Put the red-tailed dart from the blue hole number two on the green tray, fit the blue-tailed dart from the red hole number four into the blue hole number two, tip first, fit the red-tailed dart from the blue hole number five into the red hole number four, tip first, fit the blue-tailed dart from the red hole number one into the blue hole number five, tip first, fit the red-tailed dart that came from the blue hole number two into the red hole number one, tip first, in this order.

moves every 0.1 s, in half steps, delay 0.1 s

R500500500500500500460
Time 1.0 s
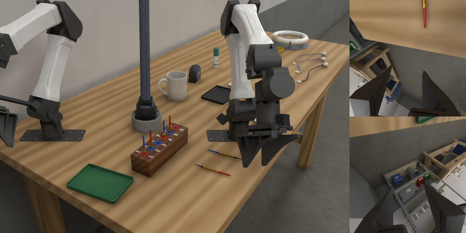C530 R393625418515573433581453466075 L547630416497576435574545549075

R514500498500496502460
R539498498497488506460
R557496496495482507478
R561498497495480507500
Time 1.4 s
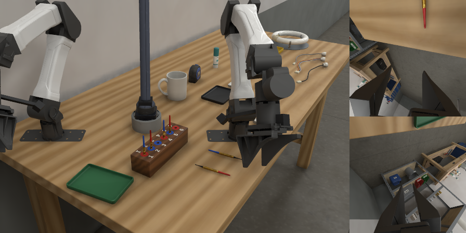C530 R399624417518572433585455473021 L547630416497576435574545549075

R561500499495480507500
R561500501495480509500
R573496500493478509500
R593492501490472511500
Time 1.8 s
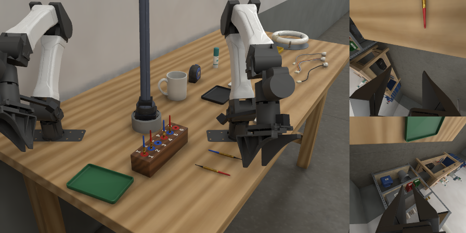C530 R410624417523571434590458486021 L547630416497576435574545550075

R609492504488468512500
R610494506488466514500
R592496505490472513500
R574494507490478511500
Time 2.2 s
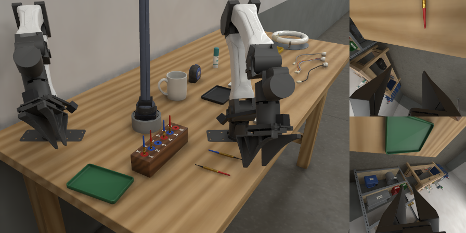C530 R432623418533569435594467512021 L547630416497576435574545550075

R563494511491482509500
R565492513489482508500
R576492521486478510500
R588490535482472512500
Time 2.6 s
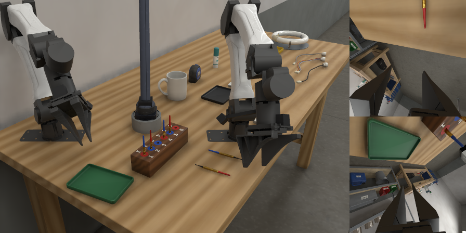C530 R445622422538566435593474528021 L547630416497576435574545549075

R593490552478468509500
R586488561477470507500
R577488570475470506500
R564492574475468506500
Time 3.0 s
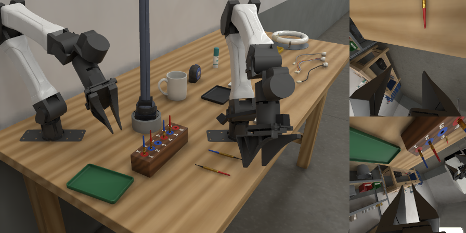C530 R462619433549558435585485551021 L547630416497576435574545550075

R552494572477468505500
R542494571477468505500
R530494561479474503500
R519494547484480502500
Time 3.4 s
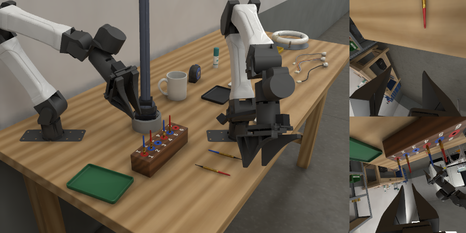C530 R471618447561550439572496569021 L547630416497576435574545549075

R512496530490486501500
R504496513494494499500
hold
hold
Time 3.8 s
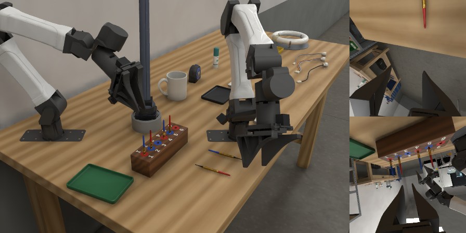C530 R473617451565547440568500573021 L547630416497576435574545549075

R502502498
R506510485500500502500
R513522469501498504500
R517534456503498505500
R517540452503498505500
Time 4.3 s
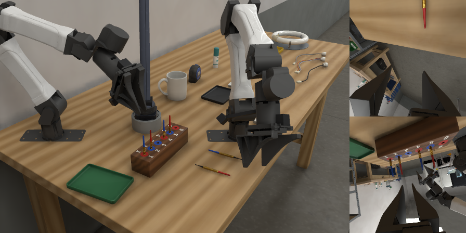C530 R474619448564548440568500573021 L547630416497576435574545549075

R515540464
R514540476502500502500
R512538486
R512534490
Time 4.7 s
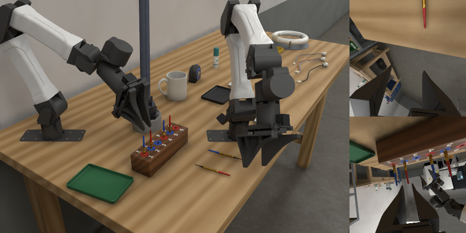C530 R478627441563551441568500574021 L547630416497576435574545550075

R507524495
hold
hold
R498504498500498500479
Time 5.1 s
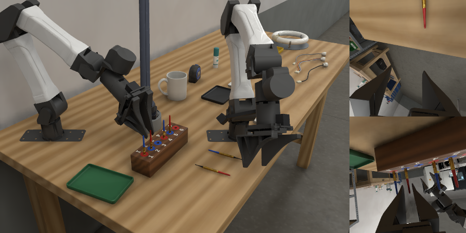C530 R479630440563551441568500573021 L547630416497576435574545549075

hold
hold
R496502497
hold
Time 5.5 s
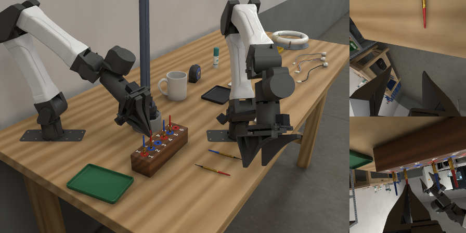C530 R479631440564550443567499574003 L547630416497576435574545549075

hold
R497482495
R497460495
R499438496
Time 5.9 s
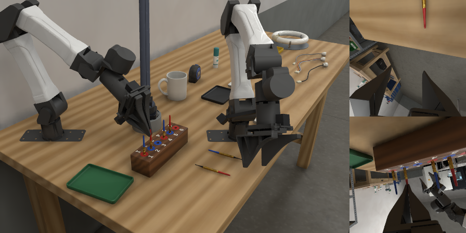C530 R479627440564551443567499574003 L547630416497576435574545549075

R501430496498502500500
R495436495502508498500
R486454496509514495500
R478474499517518492500
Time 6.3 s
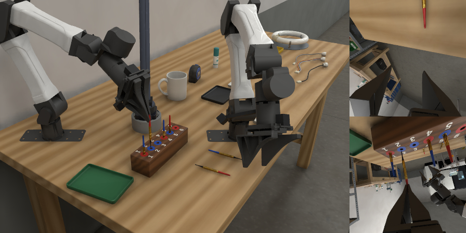C530 R478617439562552441570497571003 L547630416497576435574545549075

R469488493523524491500
R465494491526528490500
R466496495526528488500
R468498497526528488500
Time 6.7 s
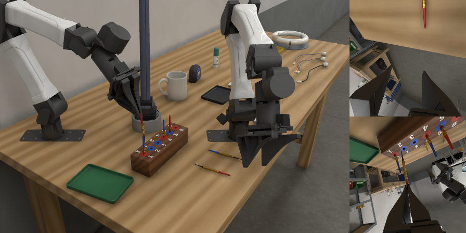C530 R471616438555559441580482557003 L547630416497576435574545549075

R466500497528530488500
R468504495528530488500
R471506494526530488500
R475506492526528488500
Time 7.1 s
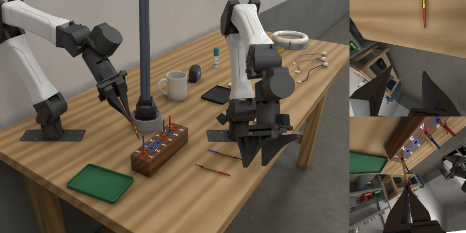C530 R465618437547566442588468535003 L547630416497576435574545550075

R475510492526528488500
R473512492528528488500
R473514492528528488500
R471516492528528486500
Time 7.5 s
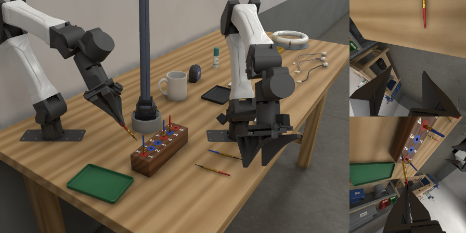C530 R460621436542573446590457510003 L547630416497576435574545550075

R473518494526528486500
R475520492526528488500
R475522490528528490500
R473522490528528488500
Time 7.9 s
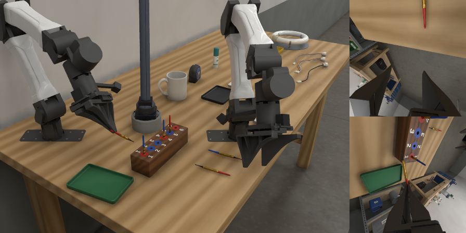C530 R455624434539579452586450488003 L547630416497576435574545549075

R475522492528528488500
R479520493526524490500
R483516493522520491500
R482514495519518493500
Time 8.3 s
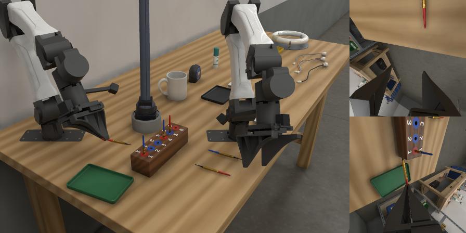C530 R450628432536584460577449462003 L547630416497576435574545549075

R484512498517516494500
R482514495519520493500
R480516495523524491500
R477518495528526490500
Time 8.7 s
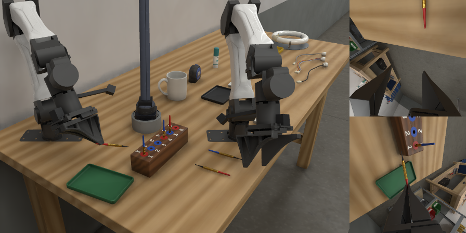C530 R447630431535587465570450448003 L547630416497576435574545549075

R479518493528528490500
R479518491528528490500
R483516491528528490500
R485516492528528488500
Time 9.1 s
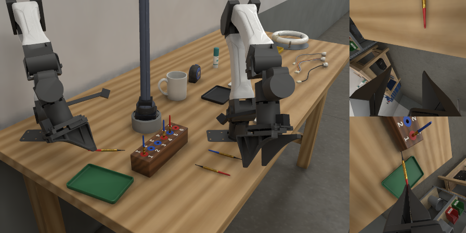C530 R443634429535590476553459426003 L547630416497576435574545549075

R487514492528528488500
R489514490528528488500
R492514489528528488500
R496512485526530488500
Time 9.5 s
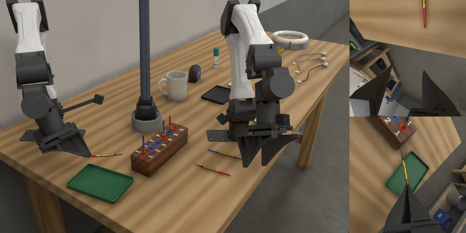C530 R441636427538591485537470412003 L547630416497576435574545549075

R498512484526530488500
R499514482526528488500
R499514482526528488500
R499514480524528489500
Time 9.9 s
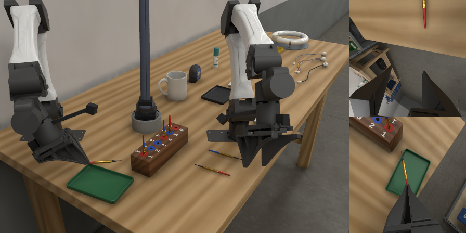C530 R440640424543590495514488402003 L547630416497576435574545549075

R501512480524526489500
R501510482520520491500
R500506486513516492500
R501502490
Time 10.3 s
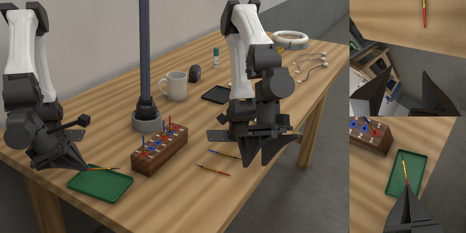C530 R440642422547588500500500400003 L547630416497576435574545549075

hold
hold
R500500498
R502504500502500500500
R507524505505498505500
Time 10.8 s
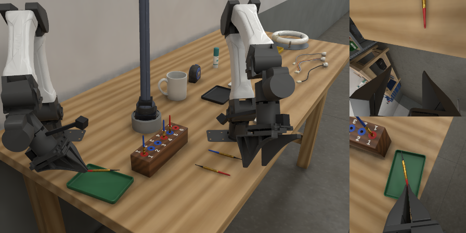C530 R440642421548588500497501400003 L547630416497576435574545549075

R509544509506496511500
R508552511506496511500
R505546507
R502528502
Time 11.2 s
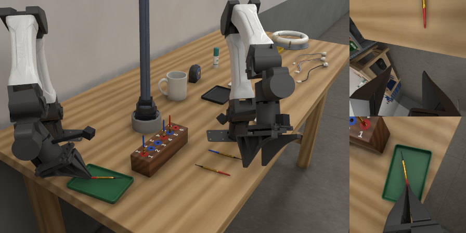C530 R441651423543590505499505400003 L547630416497576435574545550075

hold
hold
hold
R500502502500500500518
hold
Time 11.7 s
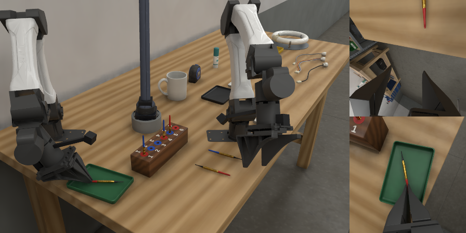C530 R441652423543590504499505400004 L547630416497576435574545549075

R502502502
hold
R500492500 L496498501500504500460
R500474500 L487498504498512498460
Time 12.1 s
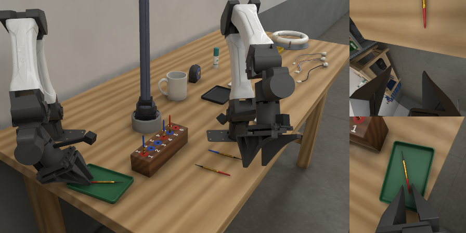C530 R441652423543590505499505400021 L547630416497576435574545549075

R500450498 L479494507499522496460
R501430494 L470492510497532493472
R503430494 L466490513497538493500
R502442498 L465488515495540493500
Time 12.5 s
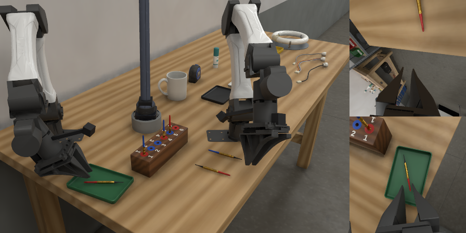C530 R441642422543590505499506400021 L542629418489576436583543536021

R500464500 L465486517493542493500
R500480500 L465484519493542493500
L467484519493542493500
L467484517493540493500
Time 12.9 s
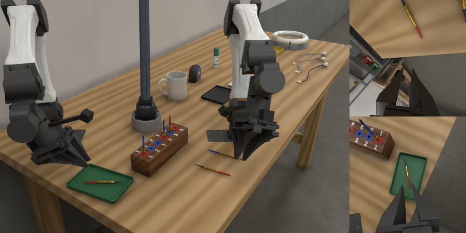C530 R441636422543590505499506400021 L536627421476575438591540513021

L467484517493540493500
L467484519495542493500
L467486521495542493500
L467488521493542493500
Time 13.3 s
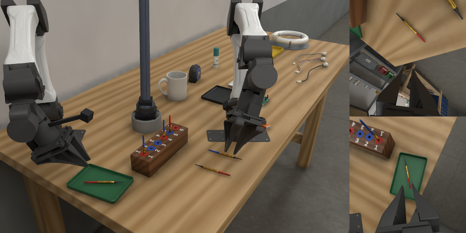C530 R441636422543590505499506400021 L530625425463574443592535486021

L467490521493542493500
L469490520495540493500
L469488520495540493500
L469488520495542493500
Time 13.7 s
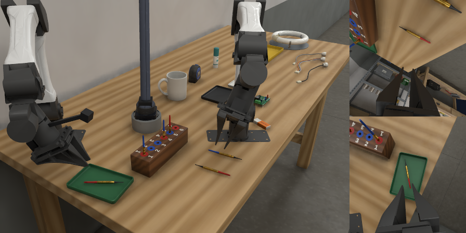C530 R441636422543590505499506400021 L523623429451574454585529456021

L469490522493542493500
L471490522495542493500
L471490522495542495500
L471492522495542495500
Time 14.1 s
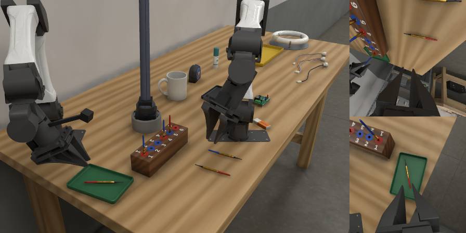C530 R441636422543590505499506400021 L518621433444575464573523436021

L470492524495542495500
L471492522495542493500
L473492522495540493500
L472492524495542495500
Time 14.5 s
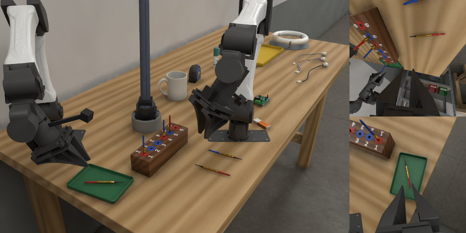C530 R441636422543590505499506400021 L511619437439576479550517415021

L474492525495542495500
L473492522493542495500
L474492523493542495500
L476492523495542495500
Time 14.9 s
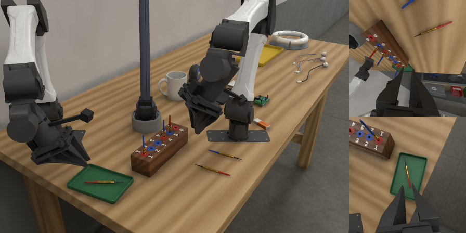C530 R441636422543590505499506400021 L506618442438578493525512404021

L476492523495542495500
L476492525494542497500
L478494525494542497500
L478494525495542495500
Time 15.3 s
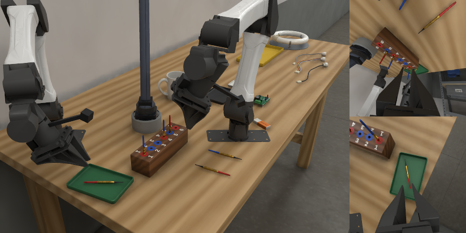C530 R441636422543590505499506400021 L501617446440579507497507400021

L476494523493542495500
L477492521493540495500
L479494521493540495500
L478494523495542495500
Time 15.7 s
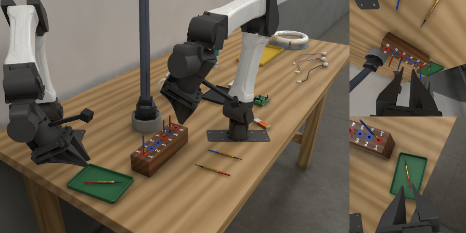C530 R441636422543590505499506400021 L496616450446582520470503405021

L480496523495542495500
L479496521493540495500
L479496521493540495500
L479494521495540495500
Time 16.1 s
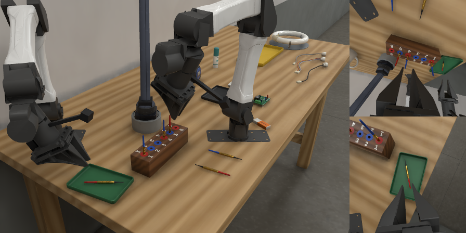C530 R441636422543590505499506400021 L492615455456584530445501417021

L483496518497536495500
L488496514497528495500
L493498509496518497500
hold
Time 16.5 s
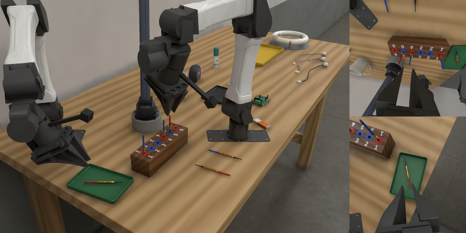C530 R441636422543590505499506400021 L489614458464586536429500430021

hold
L500500500
hold
L500502502500504500500
L496508501499512504500
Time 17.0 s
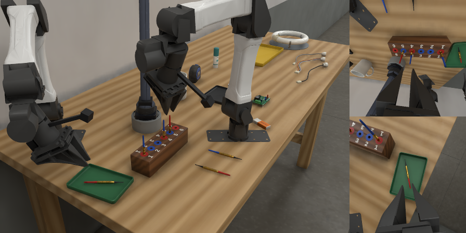C530 R441636422543590505499506400021 L488614459466586537426499433021

L493512503501518506500
L491516507501524508500
L489518506501526508500
L489520504501526508500
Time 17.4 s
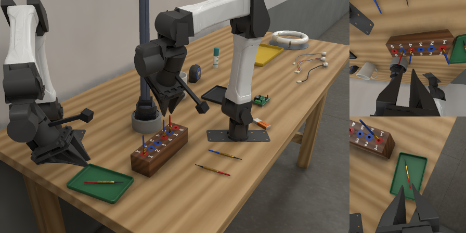C530 R441636422543590505499506400021 L486617459467585542417495444021

L489526508501524508500
L491534509501516506500
L493540509501510504500
L495542509
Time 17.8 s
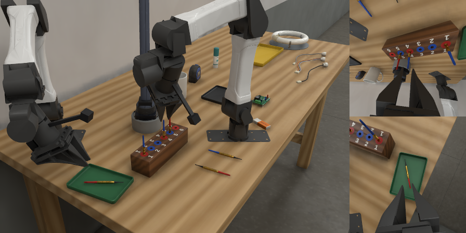C530 R441636422543590505499506400021 L484623461468583546411491454021

L495534507
hold
hold
hold
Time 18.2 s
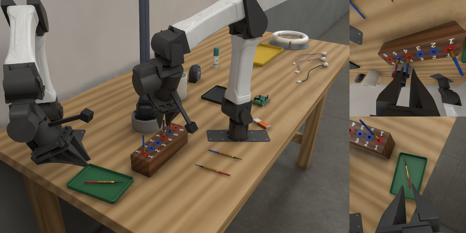C530 R441636422543590505499506400021 L484627461468583546411491455021

L500502502502500498479
hold
hold
L498498502500500502500
hold
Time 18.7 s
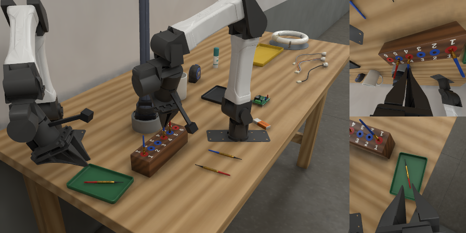C530 R441636422543590505499506400021 L484627461469583546411492455003

hold
L502480502500492500500
L502458502502484502500
L502442502502474502500
L499438504504470501500
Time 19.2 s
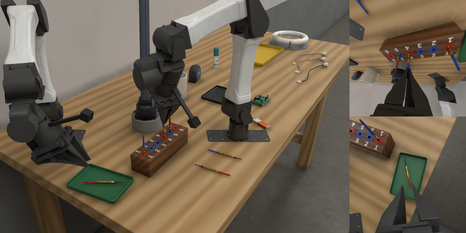C530 R441636422543590505499506400021 L484622461465583544415492449003

L500442500504468501500
L497450493504470501500
L484466473502474500500
L467480451500478500500
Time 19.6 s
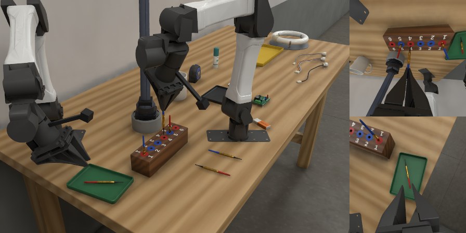C530 R441636422543590505499506400021 L483612460456582537429493430003

L459490437500480500500
L460496440500482500500
L472506457
L485518478500494500500
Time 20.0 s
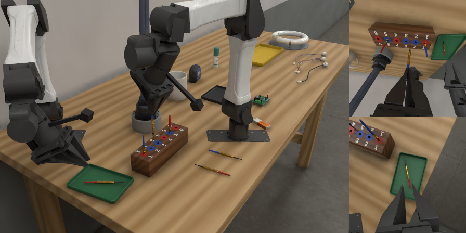C530 R441636422543590505499506400021 L476611449452582532437493423003

L495516491
hold
hold
hold
L503506492
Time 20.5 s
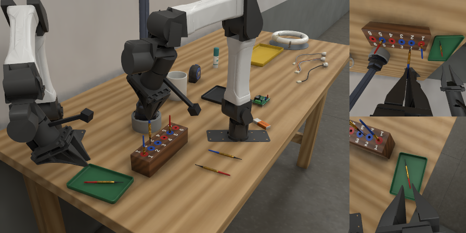C530 R441636422543590505499506400021 L475613448452582532437493423003

L506508489
hold
hold
hold
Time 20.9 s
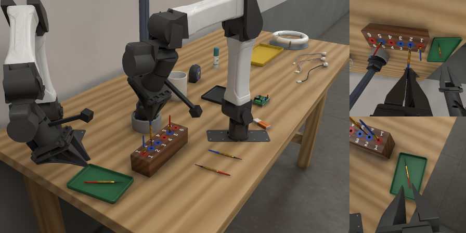C530 R441636422543590505499506400021 L476613447452582531438493422003

L500512500
L502522500
L500530500
L498532500500500500500
L496536497
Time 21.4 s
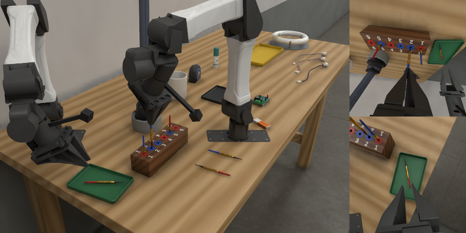C530 R441636422543590505499506400021 L476618447452582532437494422003

L499540496500498498500
L499542496
L501540496498500498500
L501528496
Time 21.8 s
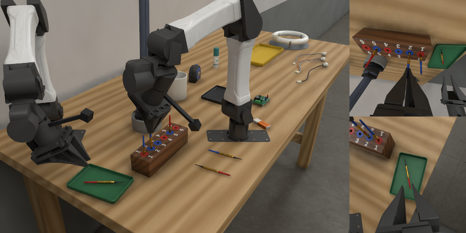C530 R441636422543590505499506400021 L476625447452582532438495422003

hold
L501508494
hold
L501508496498500498518
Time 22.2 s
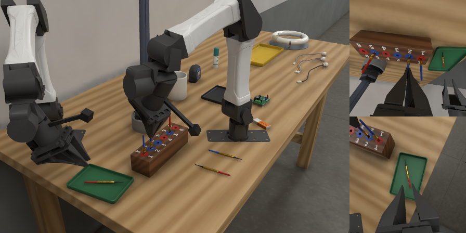C530 R441636422543590505499506400021 L476626447452582532438494422003

hold
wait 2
L501504496
L501488496
L505470495
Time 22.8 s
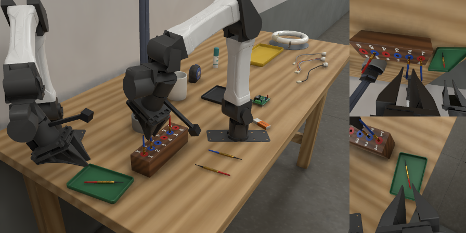C530 R441636422543590505499506400021 L476627447453582532438495422021

L509456493496500499500
L515452496496504499500
L517464509496510501500
L519482523496518501500
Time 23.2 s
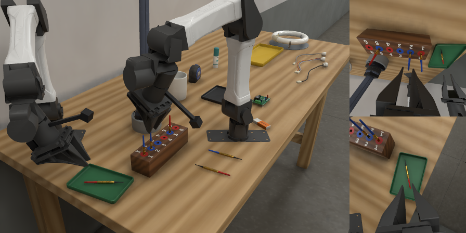C530 R441636422543590505499506400021 L478619447454583532436494423021

L525494538496526499500
L527498550496532499500
L530502559496536499500
L530504559496536499500
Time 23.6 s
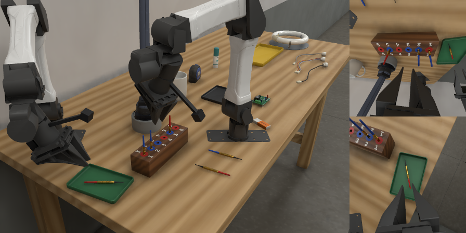C530 R441636422543590505499506400021 L482617455460583538423492436021

L528504559498536500500
L526504554498534500500
L524504544498528500500
L518502531498520502500
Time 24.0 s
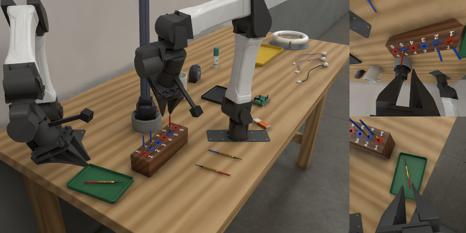C530 R441636422543590505499506400021 L487618465469584545412492454021

L510502516498512502500
hold
hold
hold
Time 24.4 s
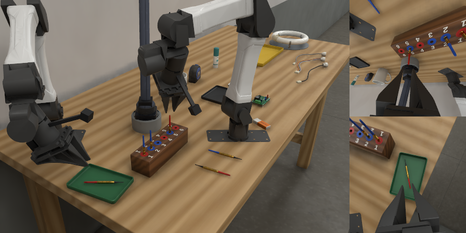C530 R441636422543590505499506400021 L489618469472584546408491462021

L502520502
L502538502
L502546500500500498500
L500540500
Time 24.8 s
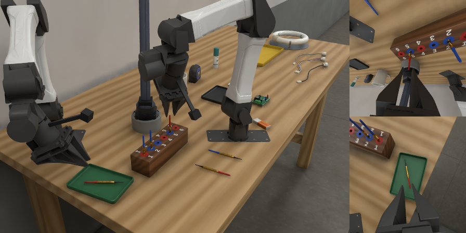C530 R441636422543590505499506400021 L489624469473584547408491462021

L500526500
hold
hold
L502502500498500498479
hold
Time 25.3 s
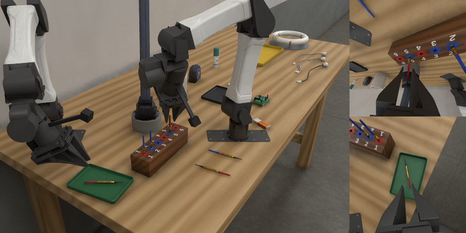C530 R441636422543590505499506400021 L489627469473584547408491462021

L500502498500500500500
hold
L502502502
hold
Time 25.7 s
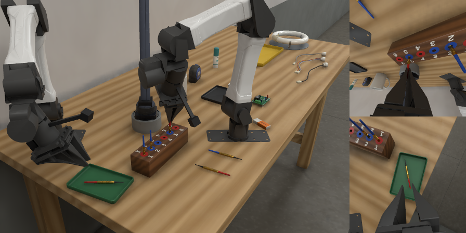C530 R441636422543590505499506400021 L489627469473585546408490463003

hold
L502486500502494498500
L502468500502488498500
L500454502502480498500
L500448502502474500500
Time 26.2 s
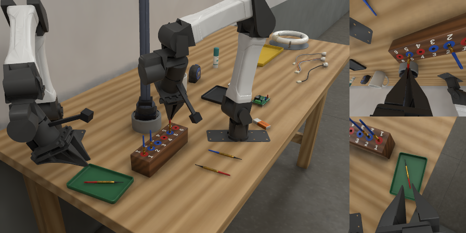C530 R441636422543590505499506400021 L489622469470584545411492456003

L500446500504470501500
L500446500504470501500
L493458493504474499500
L487470480502476500500
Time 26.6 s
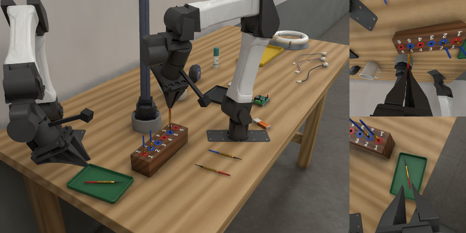C530 R441636422543590505499506400021 L488613468462584540421494439003

L480482471500480500500
L479494465500484500500
L484510473
L490520486500496500500
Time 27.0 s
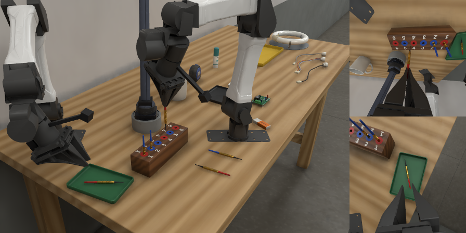C530 R441636422543590505499506400021 L485612462459584536428494431003

L495516495
L498508498500498500500
hold
hold
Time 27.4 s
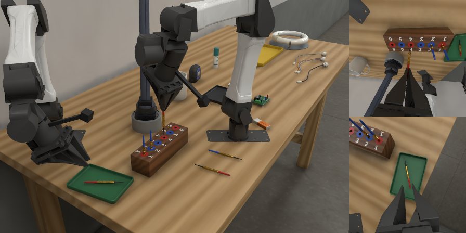C530 R441636422543590505499506400021 L484614462458583536428494431003

L501502496
L501504494
hold
hold
hold
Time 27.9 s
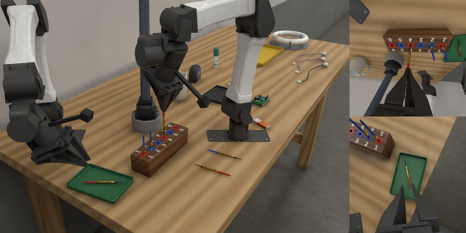C530 R441636422543590505499506400021 L484614461458584535429494430003

L500510498
L500520498
L500528498
L498532498
L498536500
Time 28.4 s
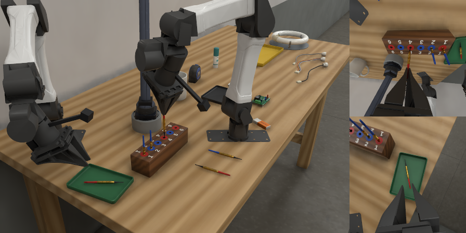C530 R441636422543590505499506400021 L484618461458584536429494430003

L498540500
L500540498
L501536496
L500524498
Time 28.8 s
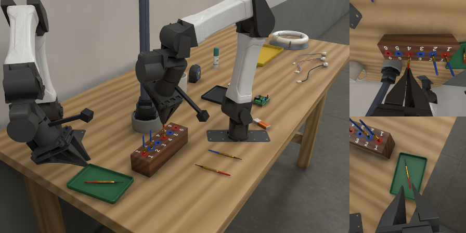C530 R441636422543590505499506400021 L484625461458583536429494430003

hold
hold
L501508496500500500518
hold
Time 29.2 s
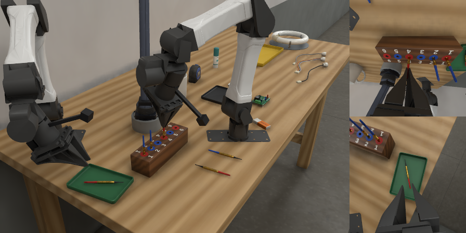C530 R441636422543590505499506400021 L484627461458583536429494430005

hold
hold
L500506498
L502490498
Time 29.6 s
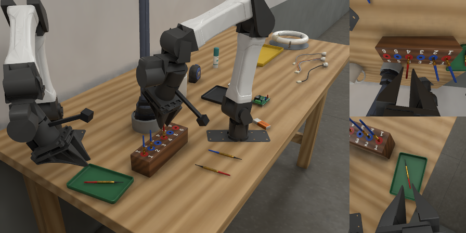C530 R441636422543590505499506400021 L484627461458583536429494430021

L505470497
L504454488
L499450480498502502500
L485466463498506502500
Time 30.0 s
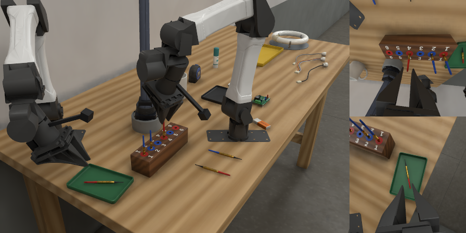C530 R441636422543590505499506400021 L485620459458584536428494431021

L467484447500510502500
L450498428502512502500
L444502423502514502500
L451504434500512502500
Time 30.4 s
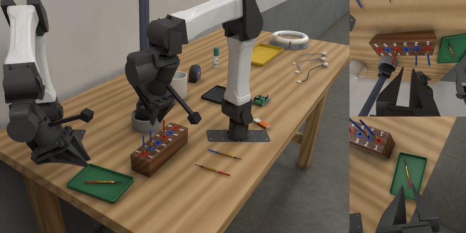C530 R441636422543590505499506400021 L478618448459583538424492436021

L466504457500510502500
L481502477
L491502491
hold
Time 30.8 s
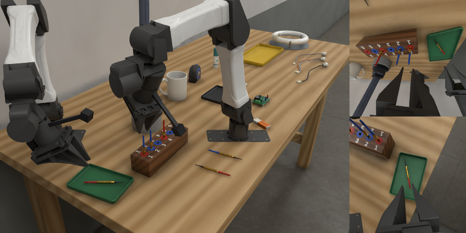C530 R441636422543590505499506400021 L471618440460583540420490441021

hold
L502520498502500498500
L502538498
L502548500
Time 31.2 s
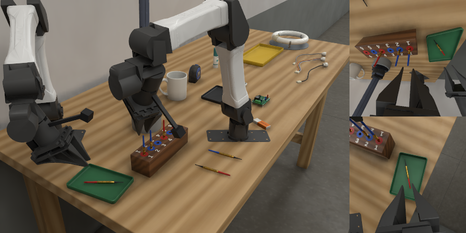C530 R441636422543590505499506400021 L472622440461583540420491441021

L502542502
L500528500
hold
L500506500
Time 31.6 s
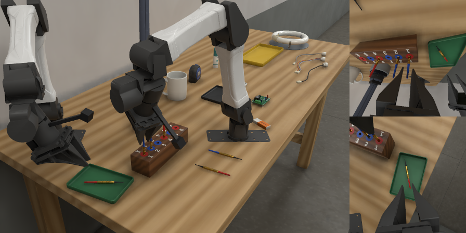C530 R441636422543590505499506400021 L472627440461583541420491441021

L502502500502500500479
L502502500
hold
hold
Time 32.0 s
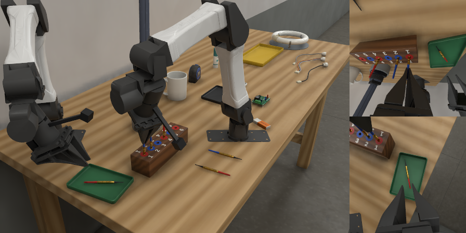C530 R441636422543590505499506400021 L472627440461582541420492440003

L500502500
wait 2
L500482500502492500500
L500462498502484500500
L500442498502474500500
L500434498502468500500
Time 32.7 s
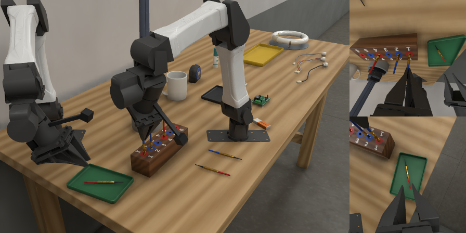C530 R441636422543590505499506400021 L472622440458582538426493433003

L503438496502468502500
L508448499502472502500
L529464508
L548474517500498500500
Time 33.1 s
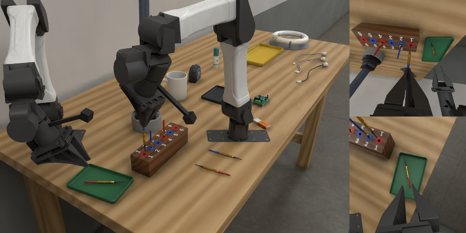C530 R441636422543590505499506400021 L474612440451582531439494421003

L561484541498510500500
L561490567498518502500
L560494586498522502500
L549498594500524502500
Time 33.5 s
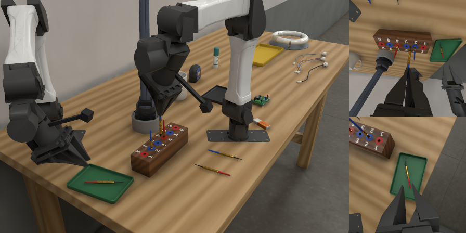C530 R441636422543590505499506400021 L486609452454582535432492427003

L527504593502522500500
L509510580502516500500
L498518552500510500500
L500524528
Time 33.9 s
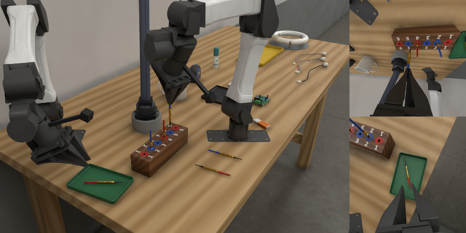C530 R441636422543590505499506400021 L489610466458581540424493435003

L499520510
hold
hold
hold
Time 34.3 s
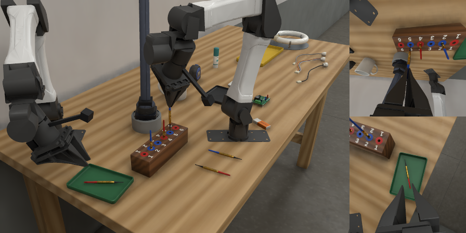C530 R441636422543590505499506400021 L488613468459582540424493436003

L502508502
L502518502
L502528502
L500534500500502500500
L500538500
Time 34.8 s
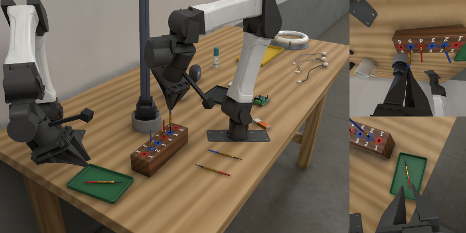C530 R441636422543590505499506400021 L489617468459582540424493436003

L498542500500502500500
L498544500
L500540502
L502526498
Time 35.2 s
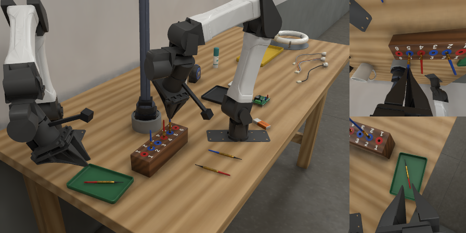C530 R441636422543590505499506400021 L488625469459582541423493437003

hold
hold
L500508500500502498518
hold
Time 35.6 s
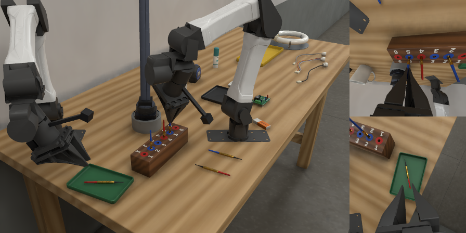C530 R441636422543590505499506400021 L488627469459581541423493437005

L502508498500500498500
hold
L500492498
L501468492498498500500
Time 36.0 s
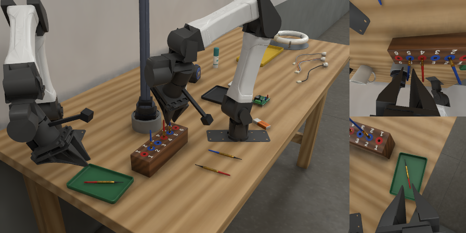C530 R441636422543590505499506400021 L489627468460582541423494437021

L506450485498496500500
L513446480498492500500
L520456475500484500500
L525468467500472500500
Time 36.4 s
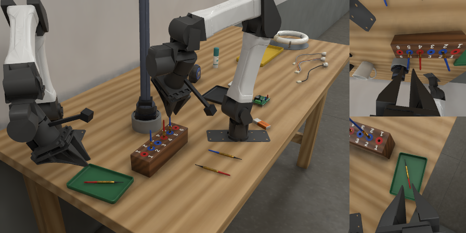C530 R441636422543590505499506400021 L491618465458582539427494432021

R502508500 L526478461500466500500
R502528500501500496500 L526482459502462502500
R500544502501500496500 L524484463502466502500
R501552504501498496500 L518488470500472500500
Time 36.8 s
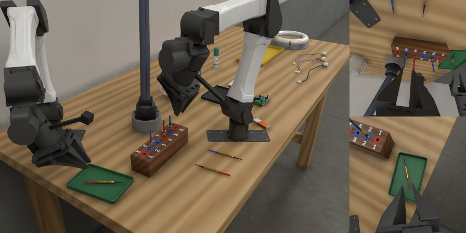C530 R441641422544590505499506400021 L497614457450582528444495417021

R499540504501500496500 L511494481500482500500
R500522502 L504496488
hold
hold
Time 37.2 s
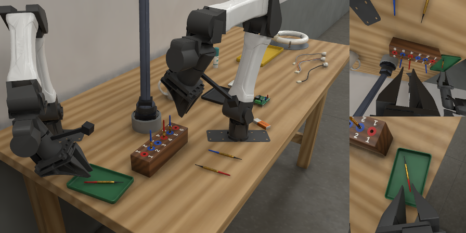C530 R441646423546589505499505400021 L498614455448582525451495413021

hold
R500518500
R500532500
R500536502
R500530502500500498500
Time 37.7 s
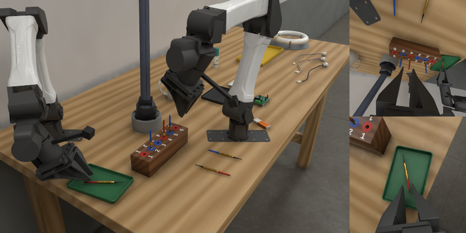C530 R441650423546589505500506400021 L498614455448582525451495413021

R498518500
hold
R500504500
R500504500502500500479
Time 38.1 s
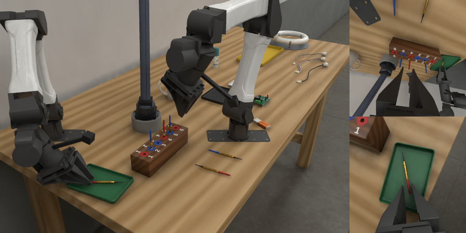C530 R441652423546588505500506400021 L498614455448582525451495413021

R498504500
hold
hold
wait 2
R498480500500500502500
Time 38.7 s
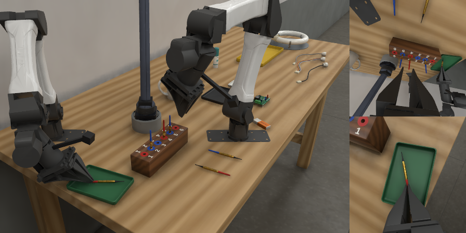C530 R441652423547588505500506400003 L498614455448582525451495413021

R498460502498496502500
R498456502487488506500
R501468504478480511500
R503478507474474512500
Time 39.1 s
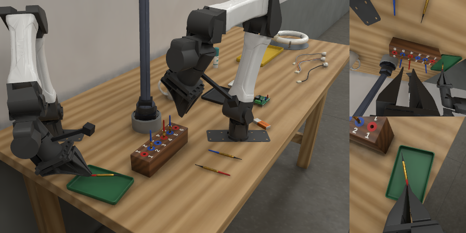C530 R441646424543590502507499400003 L498614455448582525451495413021

R503480508474472512500
R501482506474472514500
R501482504474472514500
R504484503472472512500
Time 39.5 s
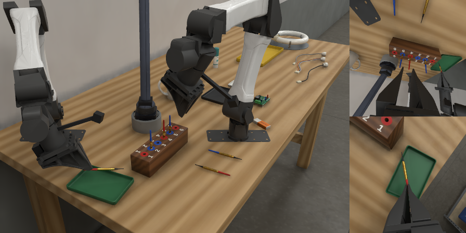C530 R442643425534594494527484405003 L498614455448582525451495413021

R504484503472472510500
R506482501472472510500
R506484501472472510500
R508484499472472510500
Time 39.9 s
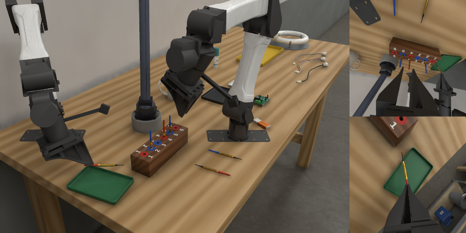C530 R442640426529594483547471417003 L498614455448582525451495413021

R508484497472472510500
R508486499476474511500
R508486499478476509500
R510486499481480507500
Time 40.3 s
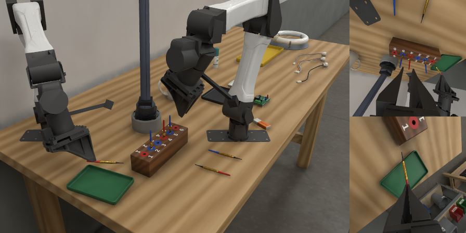C530 R444638426527592473562462432003 L498614455448582525451495413021

R510484497481480507500
R514482498477478509500
R516478500474474510500
R520474503472472510500
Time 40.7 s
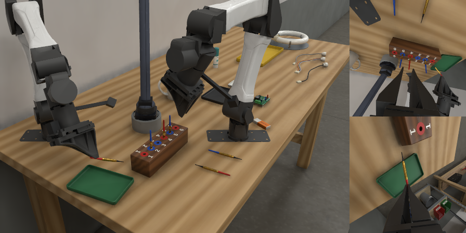C530 R446635426526590464574457448003 L498614455448582525451495413021

R520472505474472512500
R519470507474474514500
R521468509472474514500
R523468511472472512500
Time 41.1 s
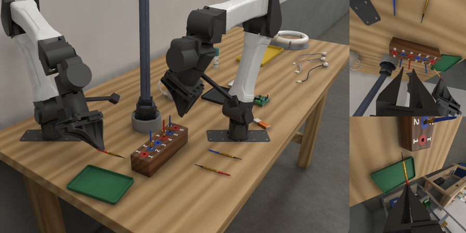C530 R450630428526585454586458470003 L498614455448582525451495413021

R523466511472472512500
R525466512472472512500
R527466512472472512500
R527466512472472512500
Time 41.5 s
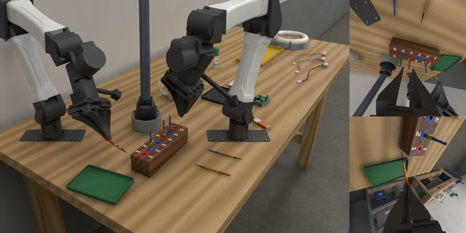C530 R453625430528579445592462492003 L498614455448582525451495413021

R527464510472474510500
R527466508472474510500
R527472506475476508500
R523478505481482507500
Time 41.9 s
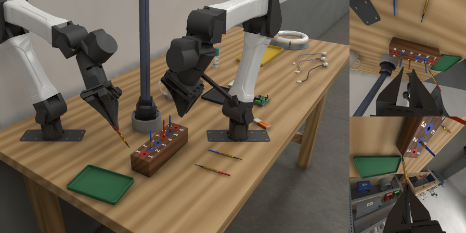C530 R459619433534570437594471518003 L498614455448582525451495413021

R520482503483486504500
R522482501483482504500
R528482502479478507500
R532482501477474509500
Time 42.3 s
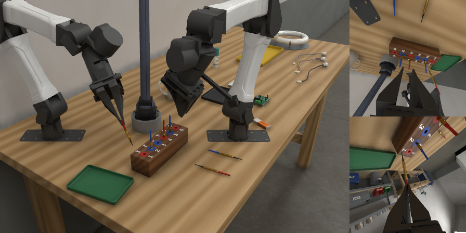C530 R463617434539564434592478533003 L498614455448582525451495413021

R536484501474472510500
R539486498472472510500
R540488500474472510500
R535494499478476509500
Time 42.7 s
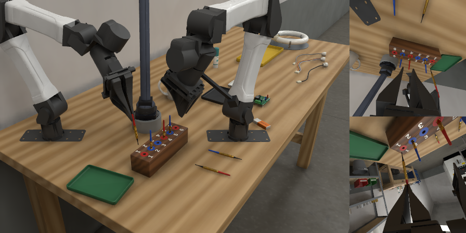C530 R469614434547557432586490551003 L498614455448582525451495413021

R529500498481482507500
R518512499487488504500
R510524499
R502520498498498502500
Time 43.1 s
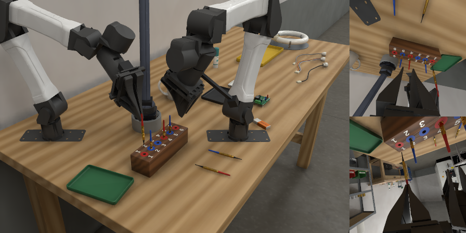C530 R474616434552552432580499561003 L498614455448582525451495413021

R502510500
hold
hold
R500510498
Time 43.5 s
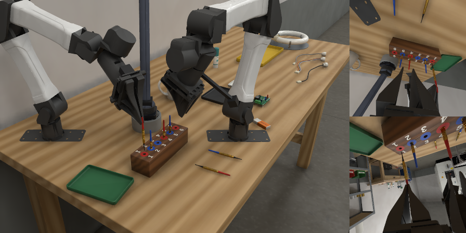C530 R474617434552552432579500561003 L498614455448582525451495413021

R500518498
R500528500
R502532500
R502540500
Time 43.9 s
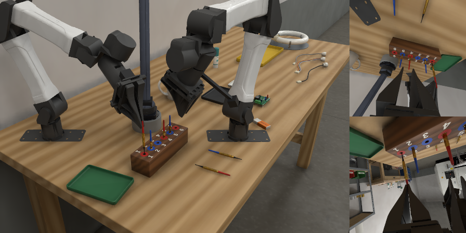C530 R474622434552552432579500561003 L498614455448582525451495413021

R500544498498502502500
R498546498
R500542498500500502500
R498530500
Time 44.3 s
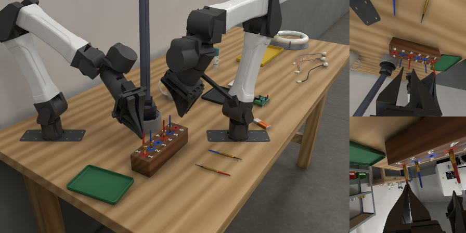C530 R474630434551552431580501560003 L498614455448582525451495413021

hold
hold
R498508502500500502518
hold
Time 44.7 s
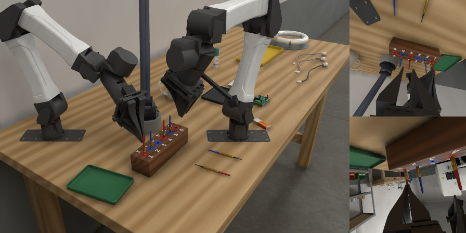C530 R475631434551552432580501560003 L498614455448582525451495413021

hold
hold
R496504501
R495488503
R495470509502500500500
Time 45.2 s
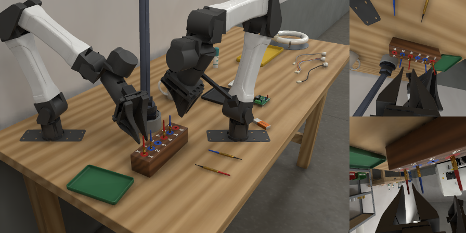C530 R474631434551552431580501560021 L498614455448582525451495413021

R490442515
R485424522
R480418529
R477426533498500500500
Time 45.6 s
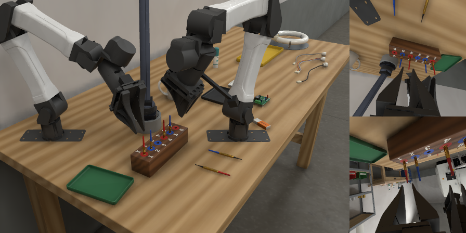C530 R472620437551552432580501561021 L498614455448582525451495413021

R478442529
R483458522
R488476512
R495486505
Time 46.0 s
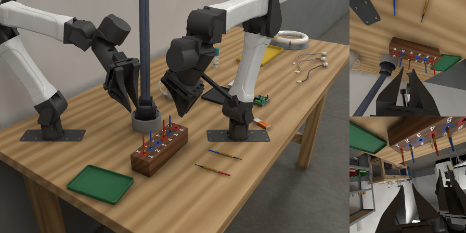C530 R468610443551552432579501561021 L498614455448582525451495413021

hold
hold
hold
hold
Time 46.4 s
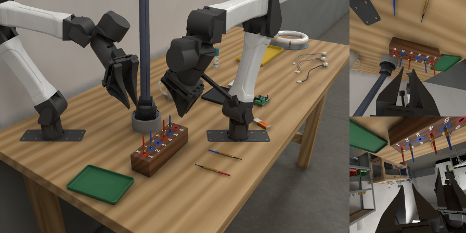C530 R468610443551552432579502561021 L498614455448582525451495413021

hold
hold
hold
hold
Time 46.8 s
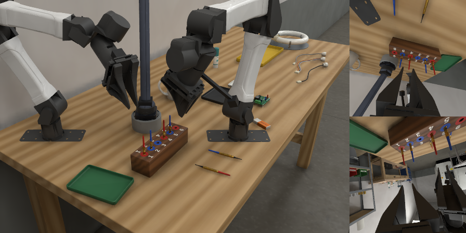C530 R468610443551552432579502561021 L498614455448582525451495413021

hold
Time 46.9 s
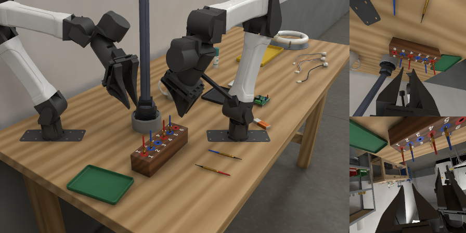C530 R468610443551552432579502561021 L498614455448582525451495413021

hold
hold
hold
hold
hold
hold
hold
hold
hold
hold
hold
hold
hold
hold
hold
hold
hold
hold
hold
hold
hold
hold
hold
hold
hold
hold
hold
hold
hold
hold
hold
hold
hold
hold
hold
hold
hold
hold
hold
hold
hold
hold
hold
hold
hold
hold
hold
hold
hold
hold
hold
R500496500
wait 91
done
